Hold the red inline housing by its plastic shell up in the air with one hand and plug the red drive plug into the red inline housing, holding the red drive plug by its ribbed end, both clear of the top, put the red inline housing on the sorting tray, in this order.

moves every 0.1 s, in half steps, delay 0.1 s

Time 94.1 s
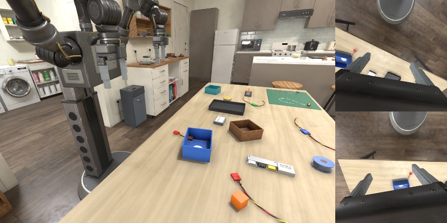C524 R451532388500600500522500598110e396437365 L487525478500600500522500598110e454427532

hold
B503500497
B510500488
B520500475
B530499462
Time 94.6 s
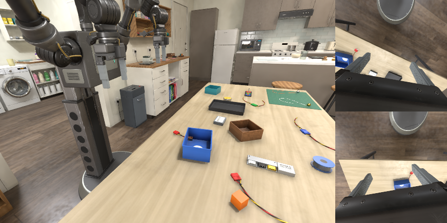C524 R451531386501600500524500597110e396437364 L488525476500600500524500597110e456427531

R505504494 B539498450
R503504495 L503502493 B547497441
R500502496 B553497435
B558496429
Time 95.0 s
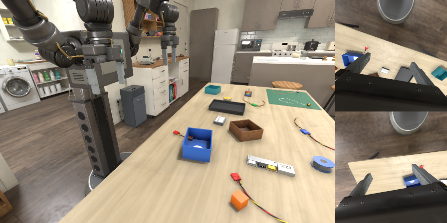C524 R450532370500600500539500592110e393437358 L501525452500600500539500592110e475427514

B561496424
R498500499 B563495421
L500502496 B562495423
B562495424
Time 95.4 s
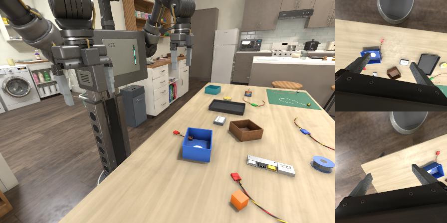C524 R444532347500600500559500581110e386437349 L513525416500600500559500581110e501427483

B558496431
L499498502 B552497437
B545497444
B537498453
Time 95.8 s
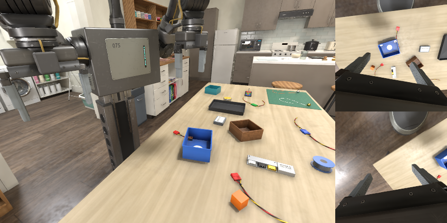C524 R436532328500600500574500568110e378437341 L517525382500600501574500568110e519427449

B528498465
R498498504 L497498505 B518499479
R503498504 B508499491
L503498508
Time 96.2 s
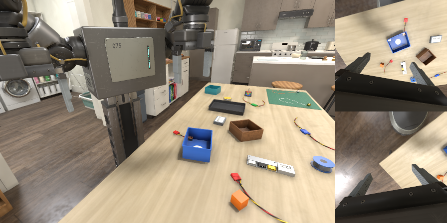C524 R430532320501600500579499561110e373437338 L516525366500600501580500561110e525427430

hold
hold
hold
hold
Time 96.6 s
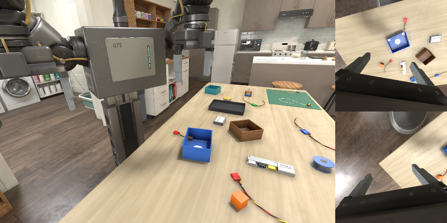C524 R431532321500600500579500561110e374437338 L516525367500600500579500561110e526427429

hold
R501498503
hold
hold
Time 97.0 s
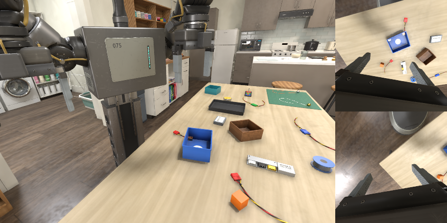C524 R430532321500600500580500561110e374437338 L516525367500600500580500560110e526427429

hold
L497510505502500501460 B500500500
L497522516504498502460
L493542532506496505460
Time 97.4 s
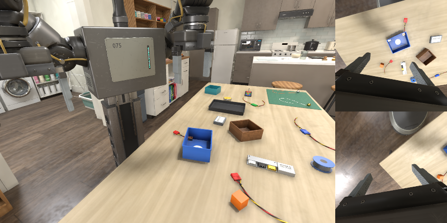C524 R430532320500600500580500561110e374437338 L516526367500600501580500561110e526428429

L490560548509494509460e545522488
L484576566515492511460e567536485
L481582577517492515472
L480584584520490518500
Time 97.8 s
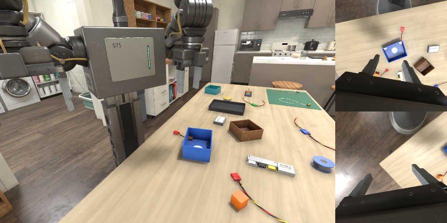C524 R430532321501600500580500561110e374437338 L513539378493599508577500564056e534432427

L477582584522488519500e582564477
L476586582522488519500e586580473
L480590575522488519500e589600472
L484598566520490518500e581610470
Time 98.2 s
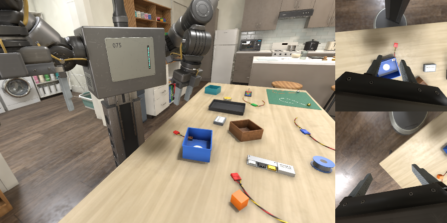C524 R430532321501600500580500561110e374437338 L509556394479596521572500570050e549444422

L486600553516490517500e575624469
L487600540511492514500
L492592527508494511500e541608475
L497578516e527594482
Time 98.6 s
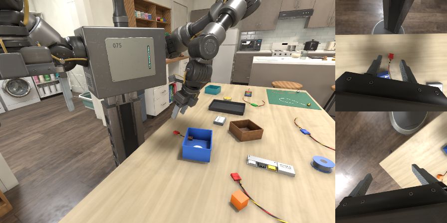C524 R430532320500600500580500561110e374437338 L506576404467590529567500574050e564468416

L498564508e516574485
L499544502e506544487
L499526502
L499512502
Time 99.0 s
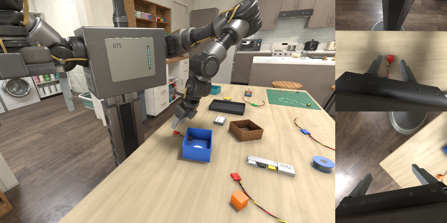C524 R430532320500600500580500561110e374437338 L506587406466589530567500575050e568483413

hold
hold
hold
L500508500500502500500
L500520500
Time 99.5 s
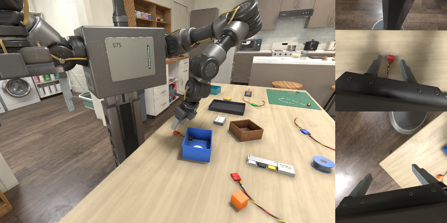C524 R430532321500600500580500561110e374437338 L505588406466589530567500575050e568484412

L500530500
L500534500500502500500
L499534502
L500528500
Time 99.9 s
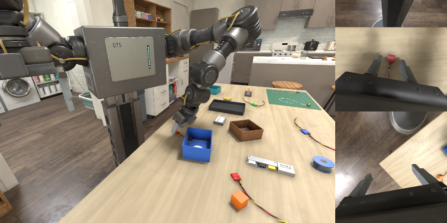C524 R430532320500600500580500561110e374437338 L505594406466589531568500574050e568488411

L500520500
L500514500
hold
hold
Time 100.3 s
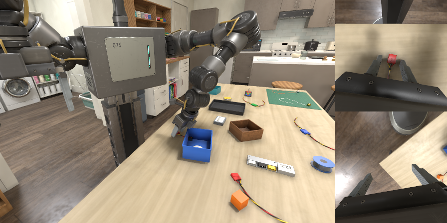C524 R430532320500600500580500561110e374437338 L505598406467589531568500573050e567492409

hold
L500500500500500500460
L500500500500500500460
L500500500500500500460
L500500500500500500468
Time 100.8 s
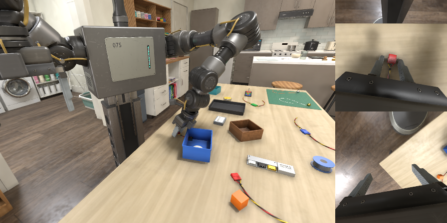C524 R430532320500600500580500561110e374437338 L505598406467589531568500573032e567493409

hold
hold
L500498500
L500488500
L500472500
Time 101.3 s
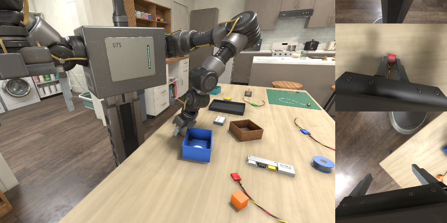C524 R430532320500600500580500561110e374437338 L505598406467589531568500573023e567492409

L499446497
L498422490500498500500
L494404475500488500500e500422527
L488396461499476502500e505426536
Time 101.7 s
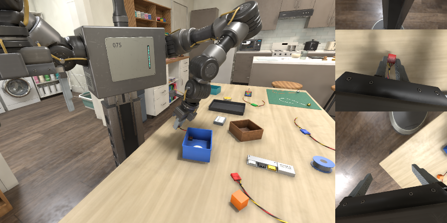C524 R430532320500600500580500561110e374437338 L505586404466589530567500574023e568485412

L484404441496458505500e514440544
L481420429494444504500e520466541
L483442421492436503500e520484532
L483456419492436503500e515494520
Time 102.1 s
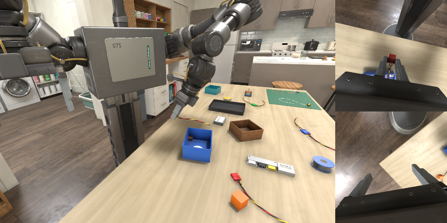C524 R430532321500600500580500561110e374437338 L502568392458589516541503591023e570473419

L482468416492436503500e507502508
L483472414490436502500e498498499
L484476413489436499500
L485474411490436497500
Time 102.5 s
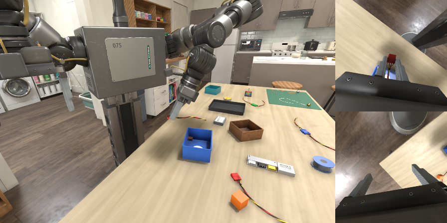C524 R430532320500600500580500561110e374437338 L499562376455589491498509600023e571472421

L484472413492440498500
L486470418492444498500
L490468429495456497500
L492468443495466497500
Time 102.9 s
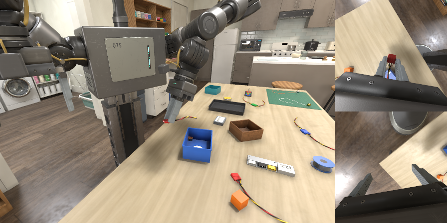C524 R430532320500600500580500561110e374437338 L496557359464589470460514590023e566469417

L494474462496478498500
L495484478498488499500
hold
L502498496
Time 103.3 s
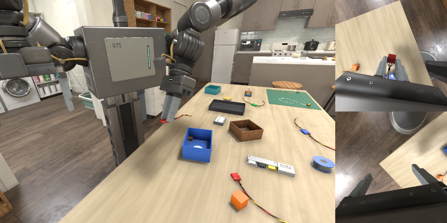C524 R430532321500600500580500561110e374437338 L495552351470588464448516584023e560466413

hold
hold
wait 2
B500500502
B500500508
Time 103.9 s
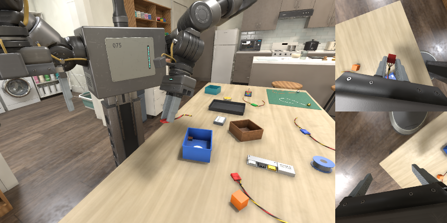C524 R430532320500600500580500561110e374437338 L495552351470588464448516584023e560466413

B500500517
B500500527
B500500535
R504500502 L503498504 B500500544
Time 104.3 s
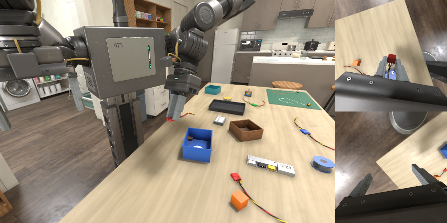C524 R438532320501600500576500565110e379437335 L501552354472589463443516581023e561466418

R504500502 B500500551
B500500559
R502498501 L502500501 B500500564
B500500570
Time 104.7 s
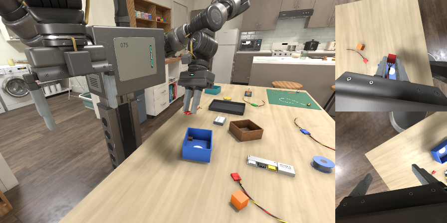C524 R459532321501600500565500576110e396437328 L515552365478589459431516571023e565465437

L501500503500498500500 B500500574
B500500579
R501500503 L499500502 B500500583
B500500583
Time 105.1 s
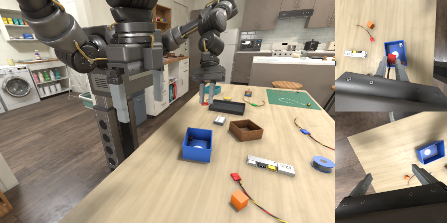C524 R487532329500600500546500589110e425437321 L533552385488589455417516553023e565465464

B500500585
B500500584
B501500583
B501500580
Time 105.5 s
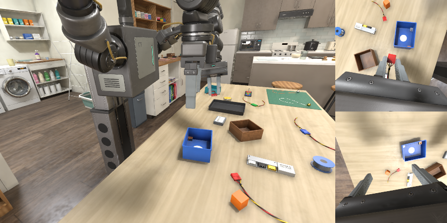C524 R516532345500600500523500597110e457437322 L547552410499588453406516531023e559466495

B500500579
B500500575
R498498499 B500500569
B500500564
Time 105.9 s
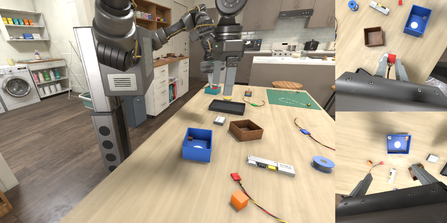C524 R539532365500600500501500600110e487437329 L554552435510588454402516509023e546466521

B500500557
B500500549
R498500499 B500500540
L499500497 B500500533
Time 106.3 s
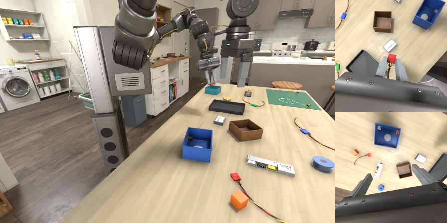C524 R551532381500600500485500599110e507437339 L555552453517588457401516494023e532466538

B500500525
R499500497 B500500515
L499498497
L499498497500502500500
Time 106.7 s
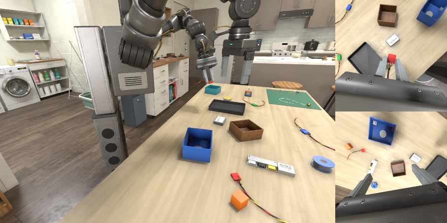C524 R555532388500600500478500598110e515437344 L554552460520588458402516487023e526466544

R499500497
hold
L502500501
hold
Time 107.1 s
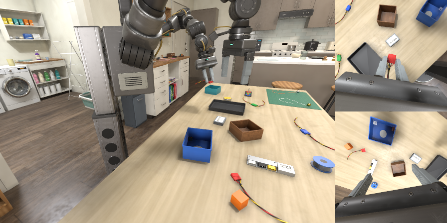C524 R555532388500600500479500598110e515437344 L554552460519588458402516488023e525466545

hold
hold
R499508493501496498460
R498518481502490496460e503524470
R496534463502480492460e500548440
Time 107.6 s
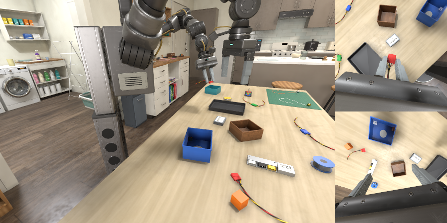C524 R555532387501600500478500597110e515437344 L555552460519588458402516488023e526466544

R495546445503470488460e490564420
R494554429508458484460e464568408
R493552421509448480500
R492548423512444479500
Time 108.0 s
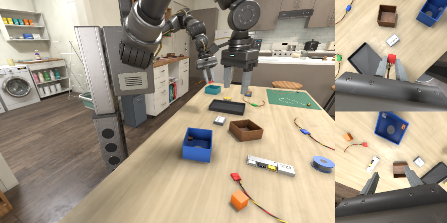C524 R555541378508600504459499591064e513448329 L555552460519588458402516488023e526466545

R493542430512446479500
R495536446511456485500
R496526463510466489500
R497520470508474493500
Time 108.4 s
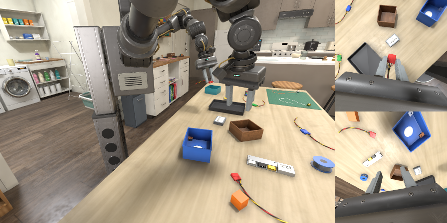C524 R553549364517597518430499571051e500472308 L554552459520588458402516488023e526466545

R495518473506476492500e472588471
R495518473507474495500e471554482
R496520471507472495500e461510488
R494522471509472495500e456476494
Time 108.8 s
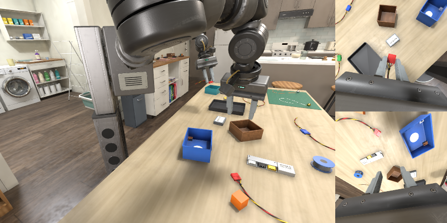C524 R553553359518595526417500556051e493489302 L555552460519588458402516488023e526466545

R492522470510474494500e455472496
R492528465514466493500e463476498
R491542454519456493500
R490560446521448492500
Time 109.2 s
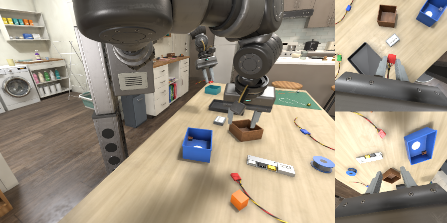C524 R552558353515592537408500538051e485485301 L555552460519588458402516488023e526466545

R488572446523446493500
R488582455521450497500
R490586466516458499500
R492580480509472500500
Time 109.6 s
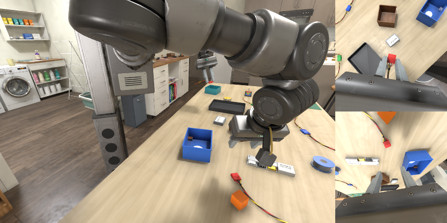C524 R549572342502584554400500503051e488489301 L555552460520588458402516488023e526466545

R494570488504486500500
R498550495
R498532499
R500516500
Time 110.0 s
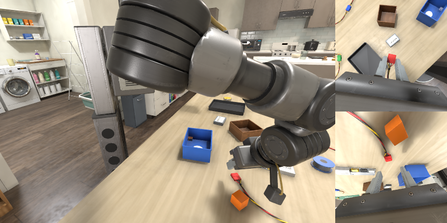C524 R548586339494581558400500491051e495500301 L555552460519588458402516488023e526466544

hold
hold
hold
R500510500
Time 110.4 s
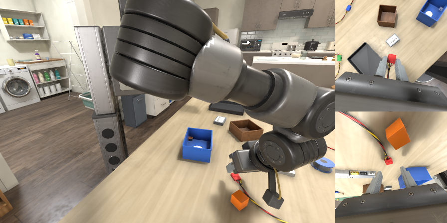C524 R548588339495582557400500491051e495501301 L555552460519588458402516488023e526466544

R503522499498502499500
R503532499
R505536498500504500500
R504534500
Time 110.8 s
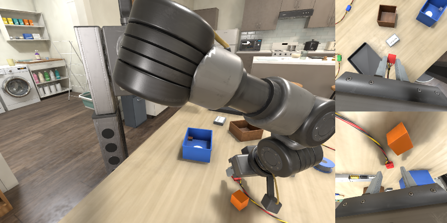C524 R549593339495582557400500492051e496503301 L555552460519588458402516488023e526466544

R503530499
R500522500
R500516500
R500508500
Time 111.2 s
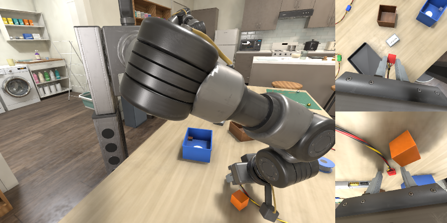C524 R549598339496582557400500493050e497507301 L555552460519588458402516488023e526466544

hold
hold
hold
R498506499499500502460
R498506499499500502460
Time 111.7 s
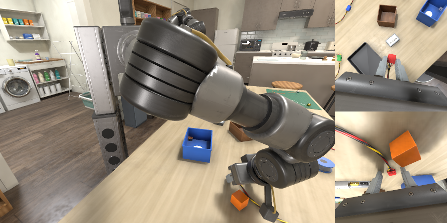C524 R549598339496582557400500493050e497508301 L554552460520588458402516488023e526466544

R498506499499500502460
R498506499499500502460
R497506501500500500468
hold
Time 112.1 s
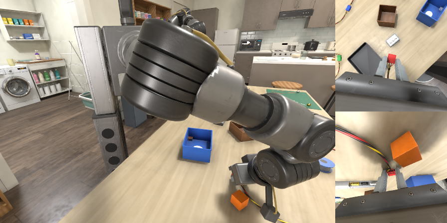C524 R550598338496582557400501493023e497508301 L555552460519588458402516488023e526466545

R497500501
R496488503499500502500
R497464505
R500432513
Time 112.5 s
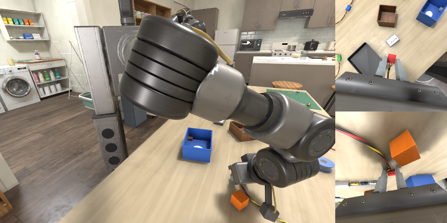C524 R549597339496582557400500493023e497507301 L555552459519589458402516488023e526466544

R502410528
R505400545
R507400563501500498500 L501500503
R510410580502502496500 L504500502500502500500
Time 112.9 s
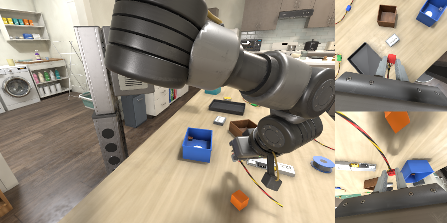C524 R550580345497582557400501493023e494498301 L555552460519588458402516488023e526466544

R512422595502504496500 L507500503
R515432603503504495500 L510500507500504500500
R515444607501504494500 L513502511500504500500
R515454612501504494500 L512502512500506500500
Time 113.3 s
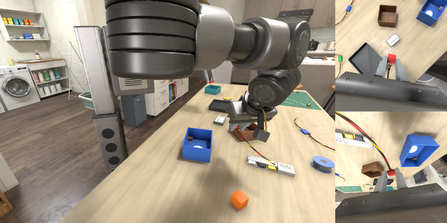C524 R552564364501582557400504496023e493496301 L556552461519588457402516490023e526466545

R517462617501504494500 L514502513500506500500
R517468617502504492500e584590533 L515500514500506500500
R518472620502506492500e596560544 L515500516500506500500
R515476620499506493500e601532553 L513500515501508498500
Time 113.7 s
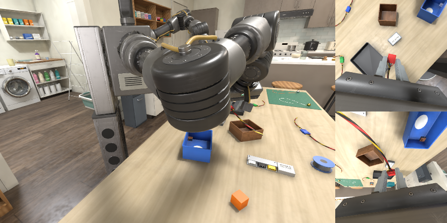C524 R556557386507582557400509499023e506513304 L559552463517589457401516494023e525467547

R514480624501504494500e606516562 L512500512501508498500
R514484624502504492500e606500571 L514500509498508499500
R515488622501504494500e601490575 L511502505500508500500
R515490620501504494500e600476583 L509502500500506500500
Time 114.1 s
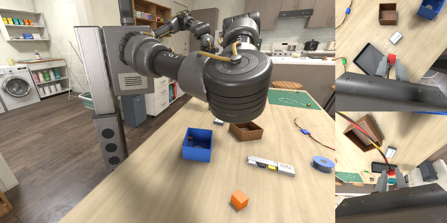C524 R559553411513581557401514502023e527517317 L561552465515588456401517500023e525468549

R514492620501504494500e592464586 L507500495501506498500
R512496610e579456585 L504500491
R507496596e566456580 L503498488500504500500
R506500576501502498500e551468569 L499500488500504500500
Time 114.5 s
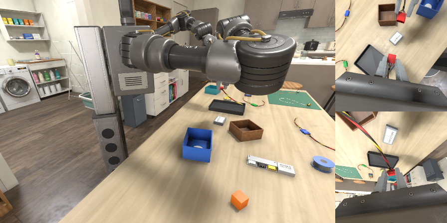C524 R561552434516581556402517504023e545511334 L563552464514588455402517503023e526468548

R505498555 L499500488
R503500535500500500500 L500500491
R500500518
R498500508
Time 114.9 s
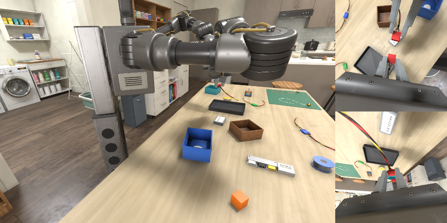C524 R562552444517581556402517505023e553507345 L563552462513588455402517505023e526468546

hold
hold
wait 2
L498502490504500500500
L497504479510500498500
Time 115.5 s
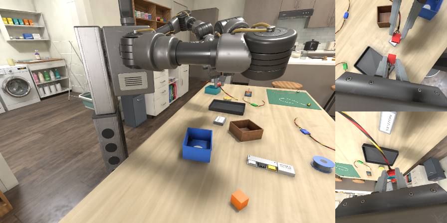C524 R562552445517581556402517505023e554507346 L563552462513588455402517505023e526468546

L495504469512500499500
L497502465512498499500
L498500472
L499500479
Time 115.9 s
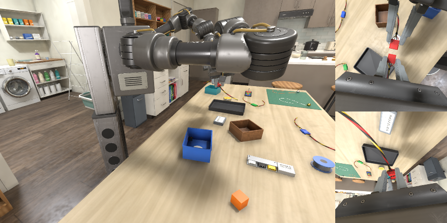C524 R562552444517581556402517505023e554507346 L562553456514592462402517506023e528466537

L500500491
L499500497
hold
hold
L499500497
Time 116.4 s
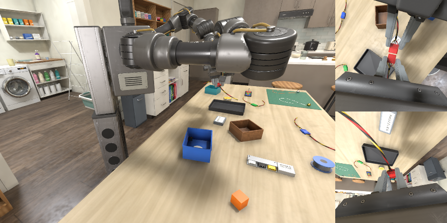C524 R562552445517581556402517505023e554507346 L562553454514592462402517505023e528466534

L499500497499500502500
L498500495
L499500493
L500500491
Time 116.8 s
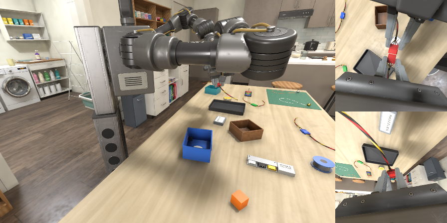C524 R562552444517581556402517505023e554507346 L562553454513592462402517505023e528466534

R499500502 L499498493498502499500
R500500504503500499500 L499498493
hold
hold
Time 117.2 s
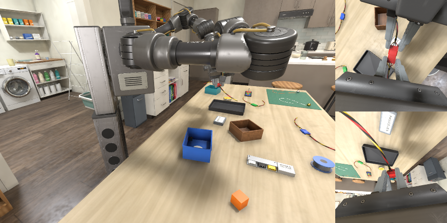C524 R562552444517581556402517505023e554507346 L562553453514592462402517506023e529466533

hold
hold
hold
L498500490497502501500
R501500507503498499500 L497500483497504501500
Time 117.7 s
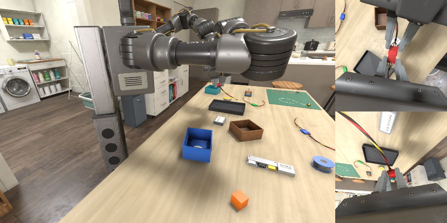C524 R562552444517581557402517505023e554507346 L562553453513592462402517506023e529466533

R500500509504500500500 L497500479496502500500
R499500511504502500500 L497498479496498500500
R500498513504500500500 L495498478494500499500
R501498516504496500500 L497496479494504499500
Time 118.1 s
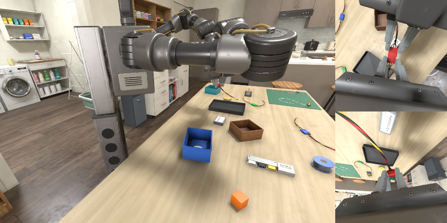C524 R562553444517581556402517505023e553507346 L562554451513592462401516505023e529467531

R501498516507498499500 L496496480493504501500
R499500515507502499500 L495498482493500501500
hold
R498498513503498499500 L495496487496502500500
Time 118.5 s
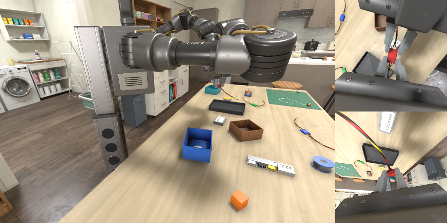C524 R562553444518580557402517506023e553508345 L562554451514591462401517505023e529467531

R498498508500498500500 L497496492497504501500
R499498502 L497496496500504500500
R499500497498500499500 L497498501500502500500
R501500494 L498498504503500499500
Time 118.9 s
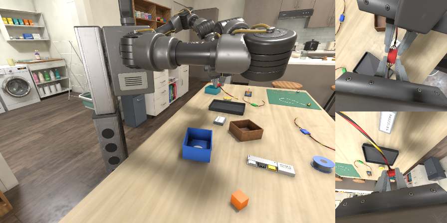C524 R562552445517580557402517505023e553507346 L562553451513591462402517506023e529467531

R501500494497500501500
L499500506502500501500
R500502496
hold
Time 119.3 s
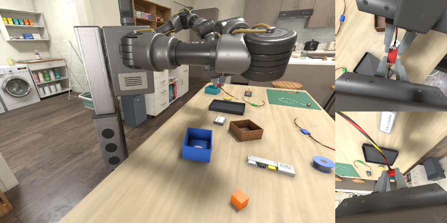C524 R562552444517580557402517505023e553507346 L562553450513591462402517506023e529467531

hold
hold
hold
hold
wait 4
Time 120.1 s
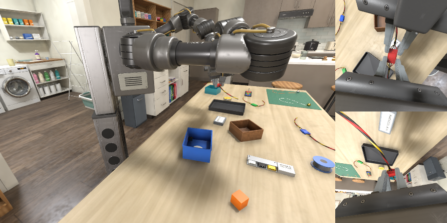C524 R562552444517580557402517505023e553507346 L562553450513591462402517506023e529467531

hold
hold
hold
hold
hold
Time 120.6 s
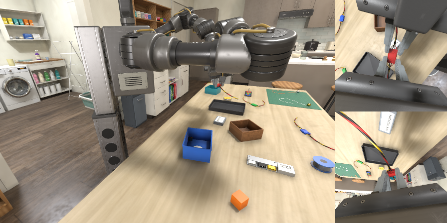C524 R562552444517580557402517505023e553507346 L562553450513591462402517506023e529467531

hold
hold
hold
hold
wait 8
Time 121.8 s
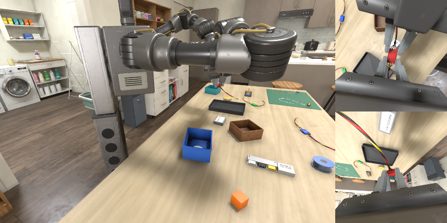C524 R562552444517580557402517505023e553507346 L562553450513591462402517506023e529467531

hold
hold
hold
hold
hold
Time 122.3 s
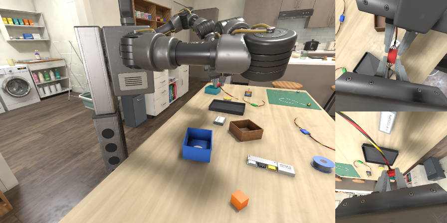C524 R562552444517580557402517505023e553507346 L562553450513591462402517506023e529467531

hold
hold
hold
hold
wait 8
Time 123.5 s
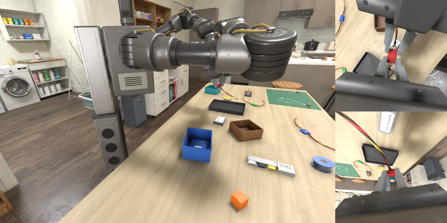C524 R562552444517580557402517505023e553507346 L562553450513591462402517506023e529467531

hold
hold
hold
hold
hold
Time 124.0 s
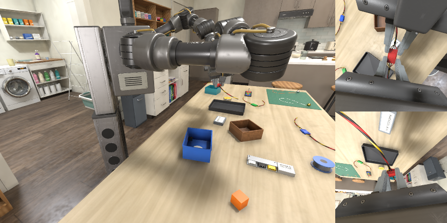C524 R562552444517580557402517505023e553507346 L562553450513591462402517506023e529467531

hold
hold
hold
hold
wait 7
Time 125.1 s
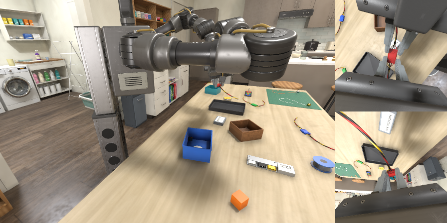C524 R562552444517580557402517505023e553507346 L562553450513591462402517506023e529467531

hold
hold
hold
hold
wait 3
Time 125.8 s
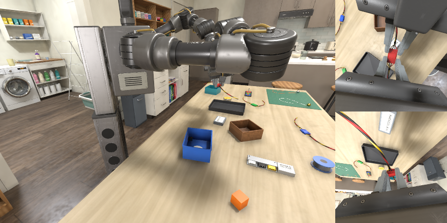C524 R562552444517580557402517505023e553507346 L562553450513591462402517506023e529467531

hold
hold
hold
hold
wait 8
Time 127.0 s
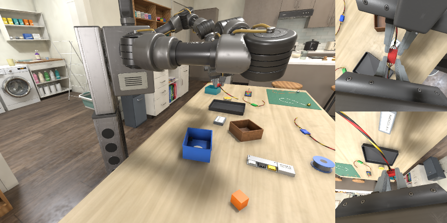C524 R562552444517580557402517505023e553507346 L562553450513591462402517506023e529467531

hold
hold
hold
hold
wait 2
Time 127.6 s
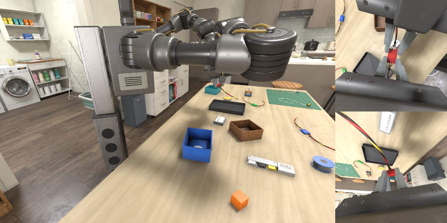C524 R562552444517580557402517505023e553507346 L562553450513591462402517506023e529467531

hold
hold
hold
hold
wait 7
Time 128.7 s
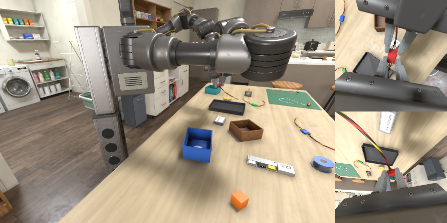C524 R562552444517580557402517505023e553507346 L562553450513591462402517506023e529467531

hold
hold
hold
hold
hold
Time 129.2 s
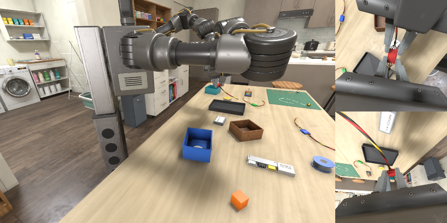C524 R562552444517580557402517505023e553507346 L562553450513591462402517506023e529467531

hold
hold
hold
hold
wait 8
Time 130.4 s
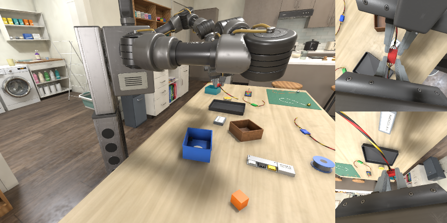C524 R562552444517580557402517505023e553507346 L562553450513591462402517506023e529467531

hold
hold
hold
hold
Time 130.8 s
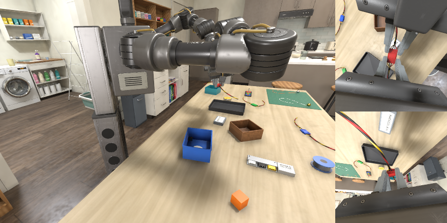C524 R562552444517580557402517505023e553507346 L562553450513591462402517506023e529467531

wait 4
L499500506502500501522
hold
hold
hold
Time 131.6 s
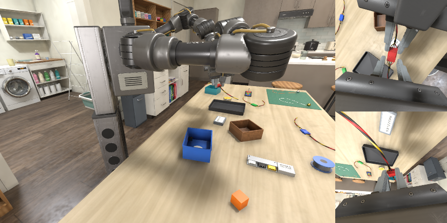C524 R562552444517581556402517505023e553507346 L562553451513592462402516506039e529467531

L499498502
L499492506
L498482514
R501500503500496500500 L494468535
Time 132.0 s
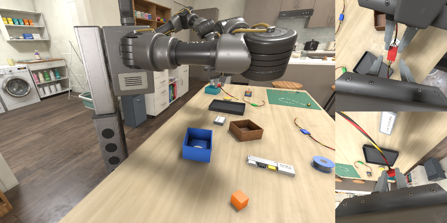C524 R562552444517581556402517505023e553507346 L562553452513592463401516506045e529466531

R501502507499490502500 L493458556
R509508518500478504500 L492458576e466464566
R517514530502470505500 L492462587e463468573
R526522539503464508500 L493470583500500500500
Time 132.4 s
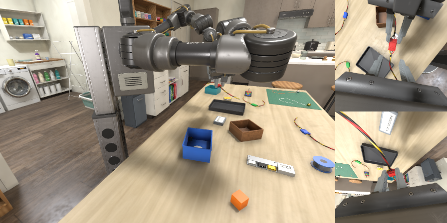C524 R562553445512581557401516498023e554508346 L561546461513592462402516506045e524461541

R529526545503464508500 L493478574
R535532548502464510500 L493484565
R537534549501464507500 L494484559
R538540551499462506500 L495486553
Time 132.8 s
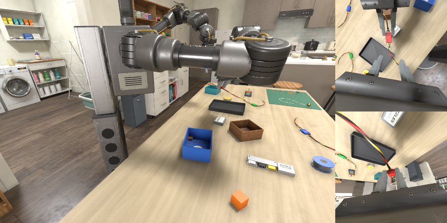C524 R568558453492581559404510473023e558512355 L559541476513592462402517506045e518458554

R539546554499462506500 L496486549
R542554556498464508500 L496486545
R544562556498466508500e526482626 L496486540
R544572556497468507500e518472644 L495490529
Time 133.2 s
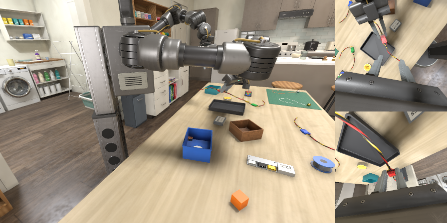C524 R576567464473580554414505449023e563513374 L558538486513592462402517506045e513457562

R545580555497472505500e506476658 L497494516
R540582546497482501500e494500641 L498498508
R535580534499492497500
R522574519
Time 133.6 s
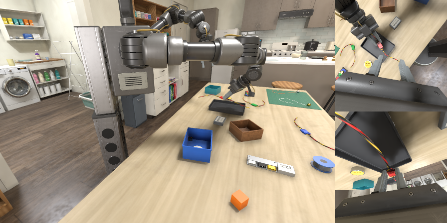C524 R584582475459579546426500433023e565510403 L558536491513592462402517506045e510456565

R513564511
R506546505
R501530503
R500514500
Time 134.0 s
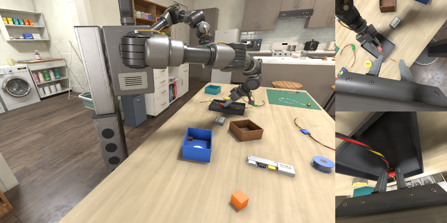C524 R587595478459579545426500433023e562517415 L558536491513592463402516506045e510456565

hold
R501500498
hold
hold
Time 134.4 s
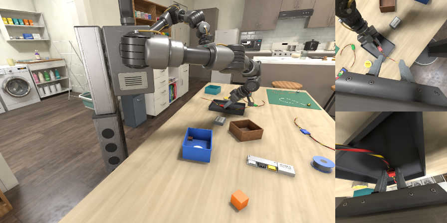C524 R587597478459579545426500433023e562518415 L558536491513592463402516506045e510456565

hold
hold
hold
hold
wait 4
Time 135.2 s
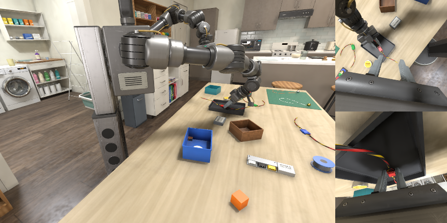C524 R587597478459579545426500433023e562518415 L558536491513592462402516506045e510456565

R500500500500500500528
hold
hold
hold
hold
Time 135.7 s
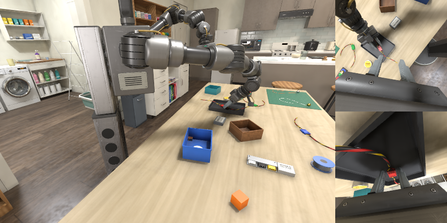C524 R587597478459579545426500433041e562518416 L558536491513592462402516506045e510456565

hold
hold
R500492500
R500480500
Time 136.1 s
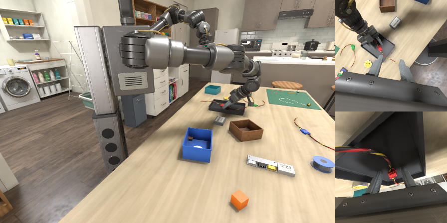C524 R587597478459579545426500433051e562518416 L558536491513592462402516506045e510456565

R504460497
R505442494
R510424489
R511414485
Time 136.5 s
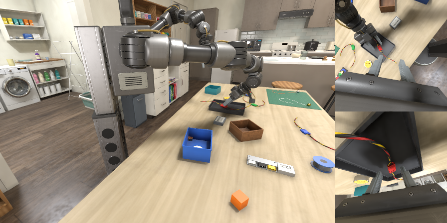C524 R588590477460580545426500433051e563513413 L558536491513592462402516506045e510456565

R515412483
R515418483
R512432484
R510444489
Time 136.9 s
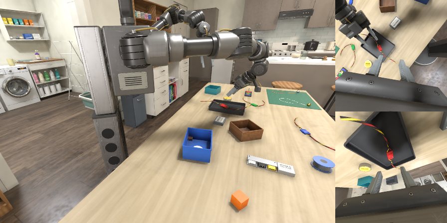C524 R591573474460580545426501433051e564502410 L558536491513592462402516506045e510456565

R506462492
R504476495
R501488498
hold
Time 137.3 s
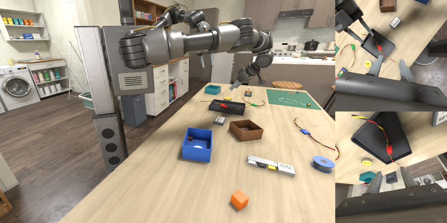C524 R592564472460580545426500433051e564496410 L558536491513592462402516506045e510456565

hold
hold
hold
R500500500
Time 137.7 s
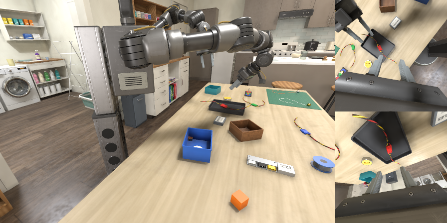C524 R592564472459580545426500433051e564496410 L558536491513592462402516506045e510456565

hold
hold
hold
hold
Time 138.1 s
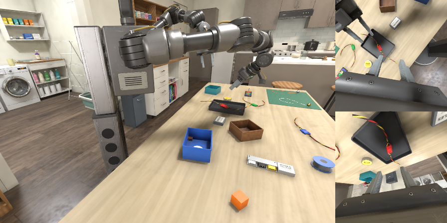C524 R592564472459579545426500433051e563496410 L558536491513592462402516506045e510456565

done
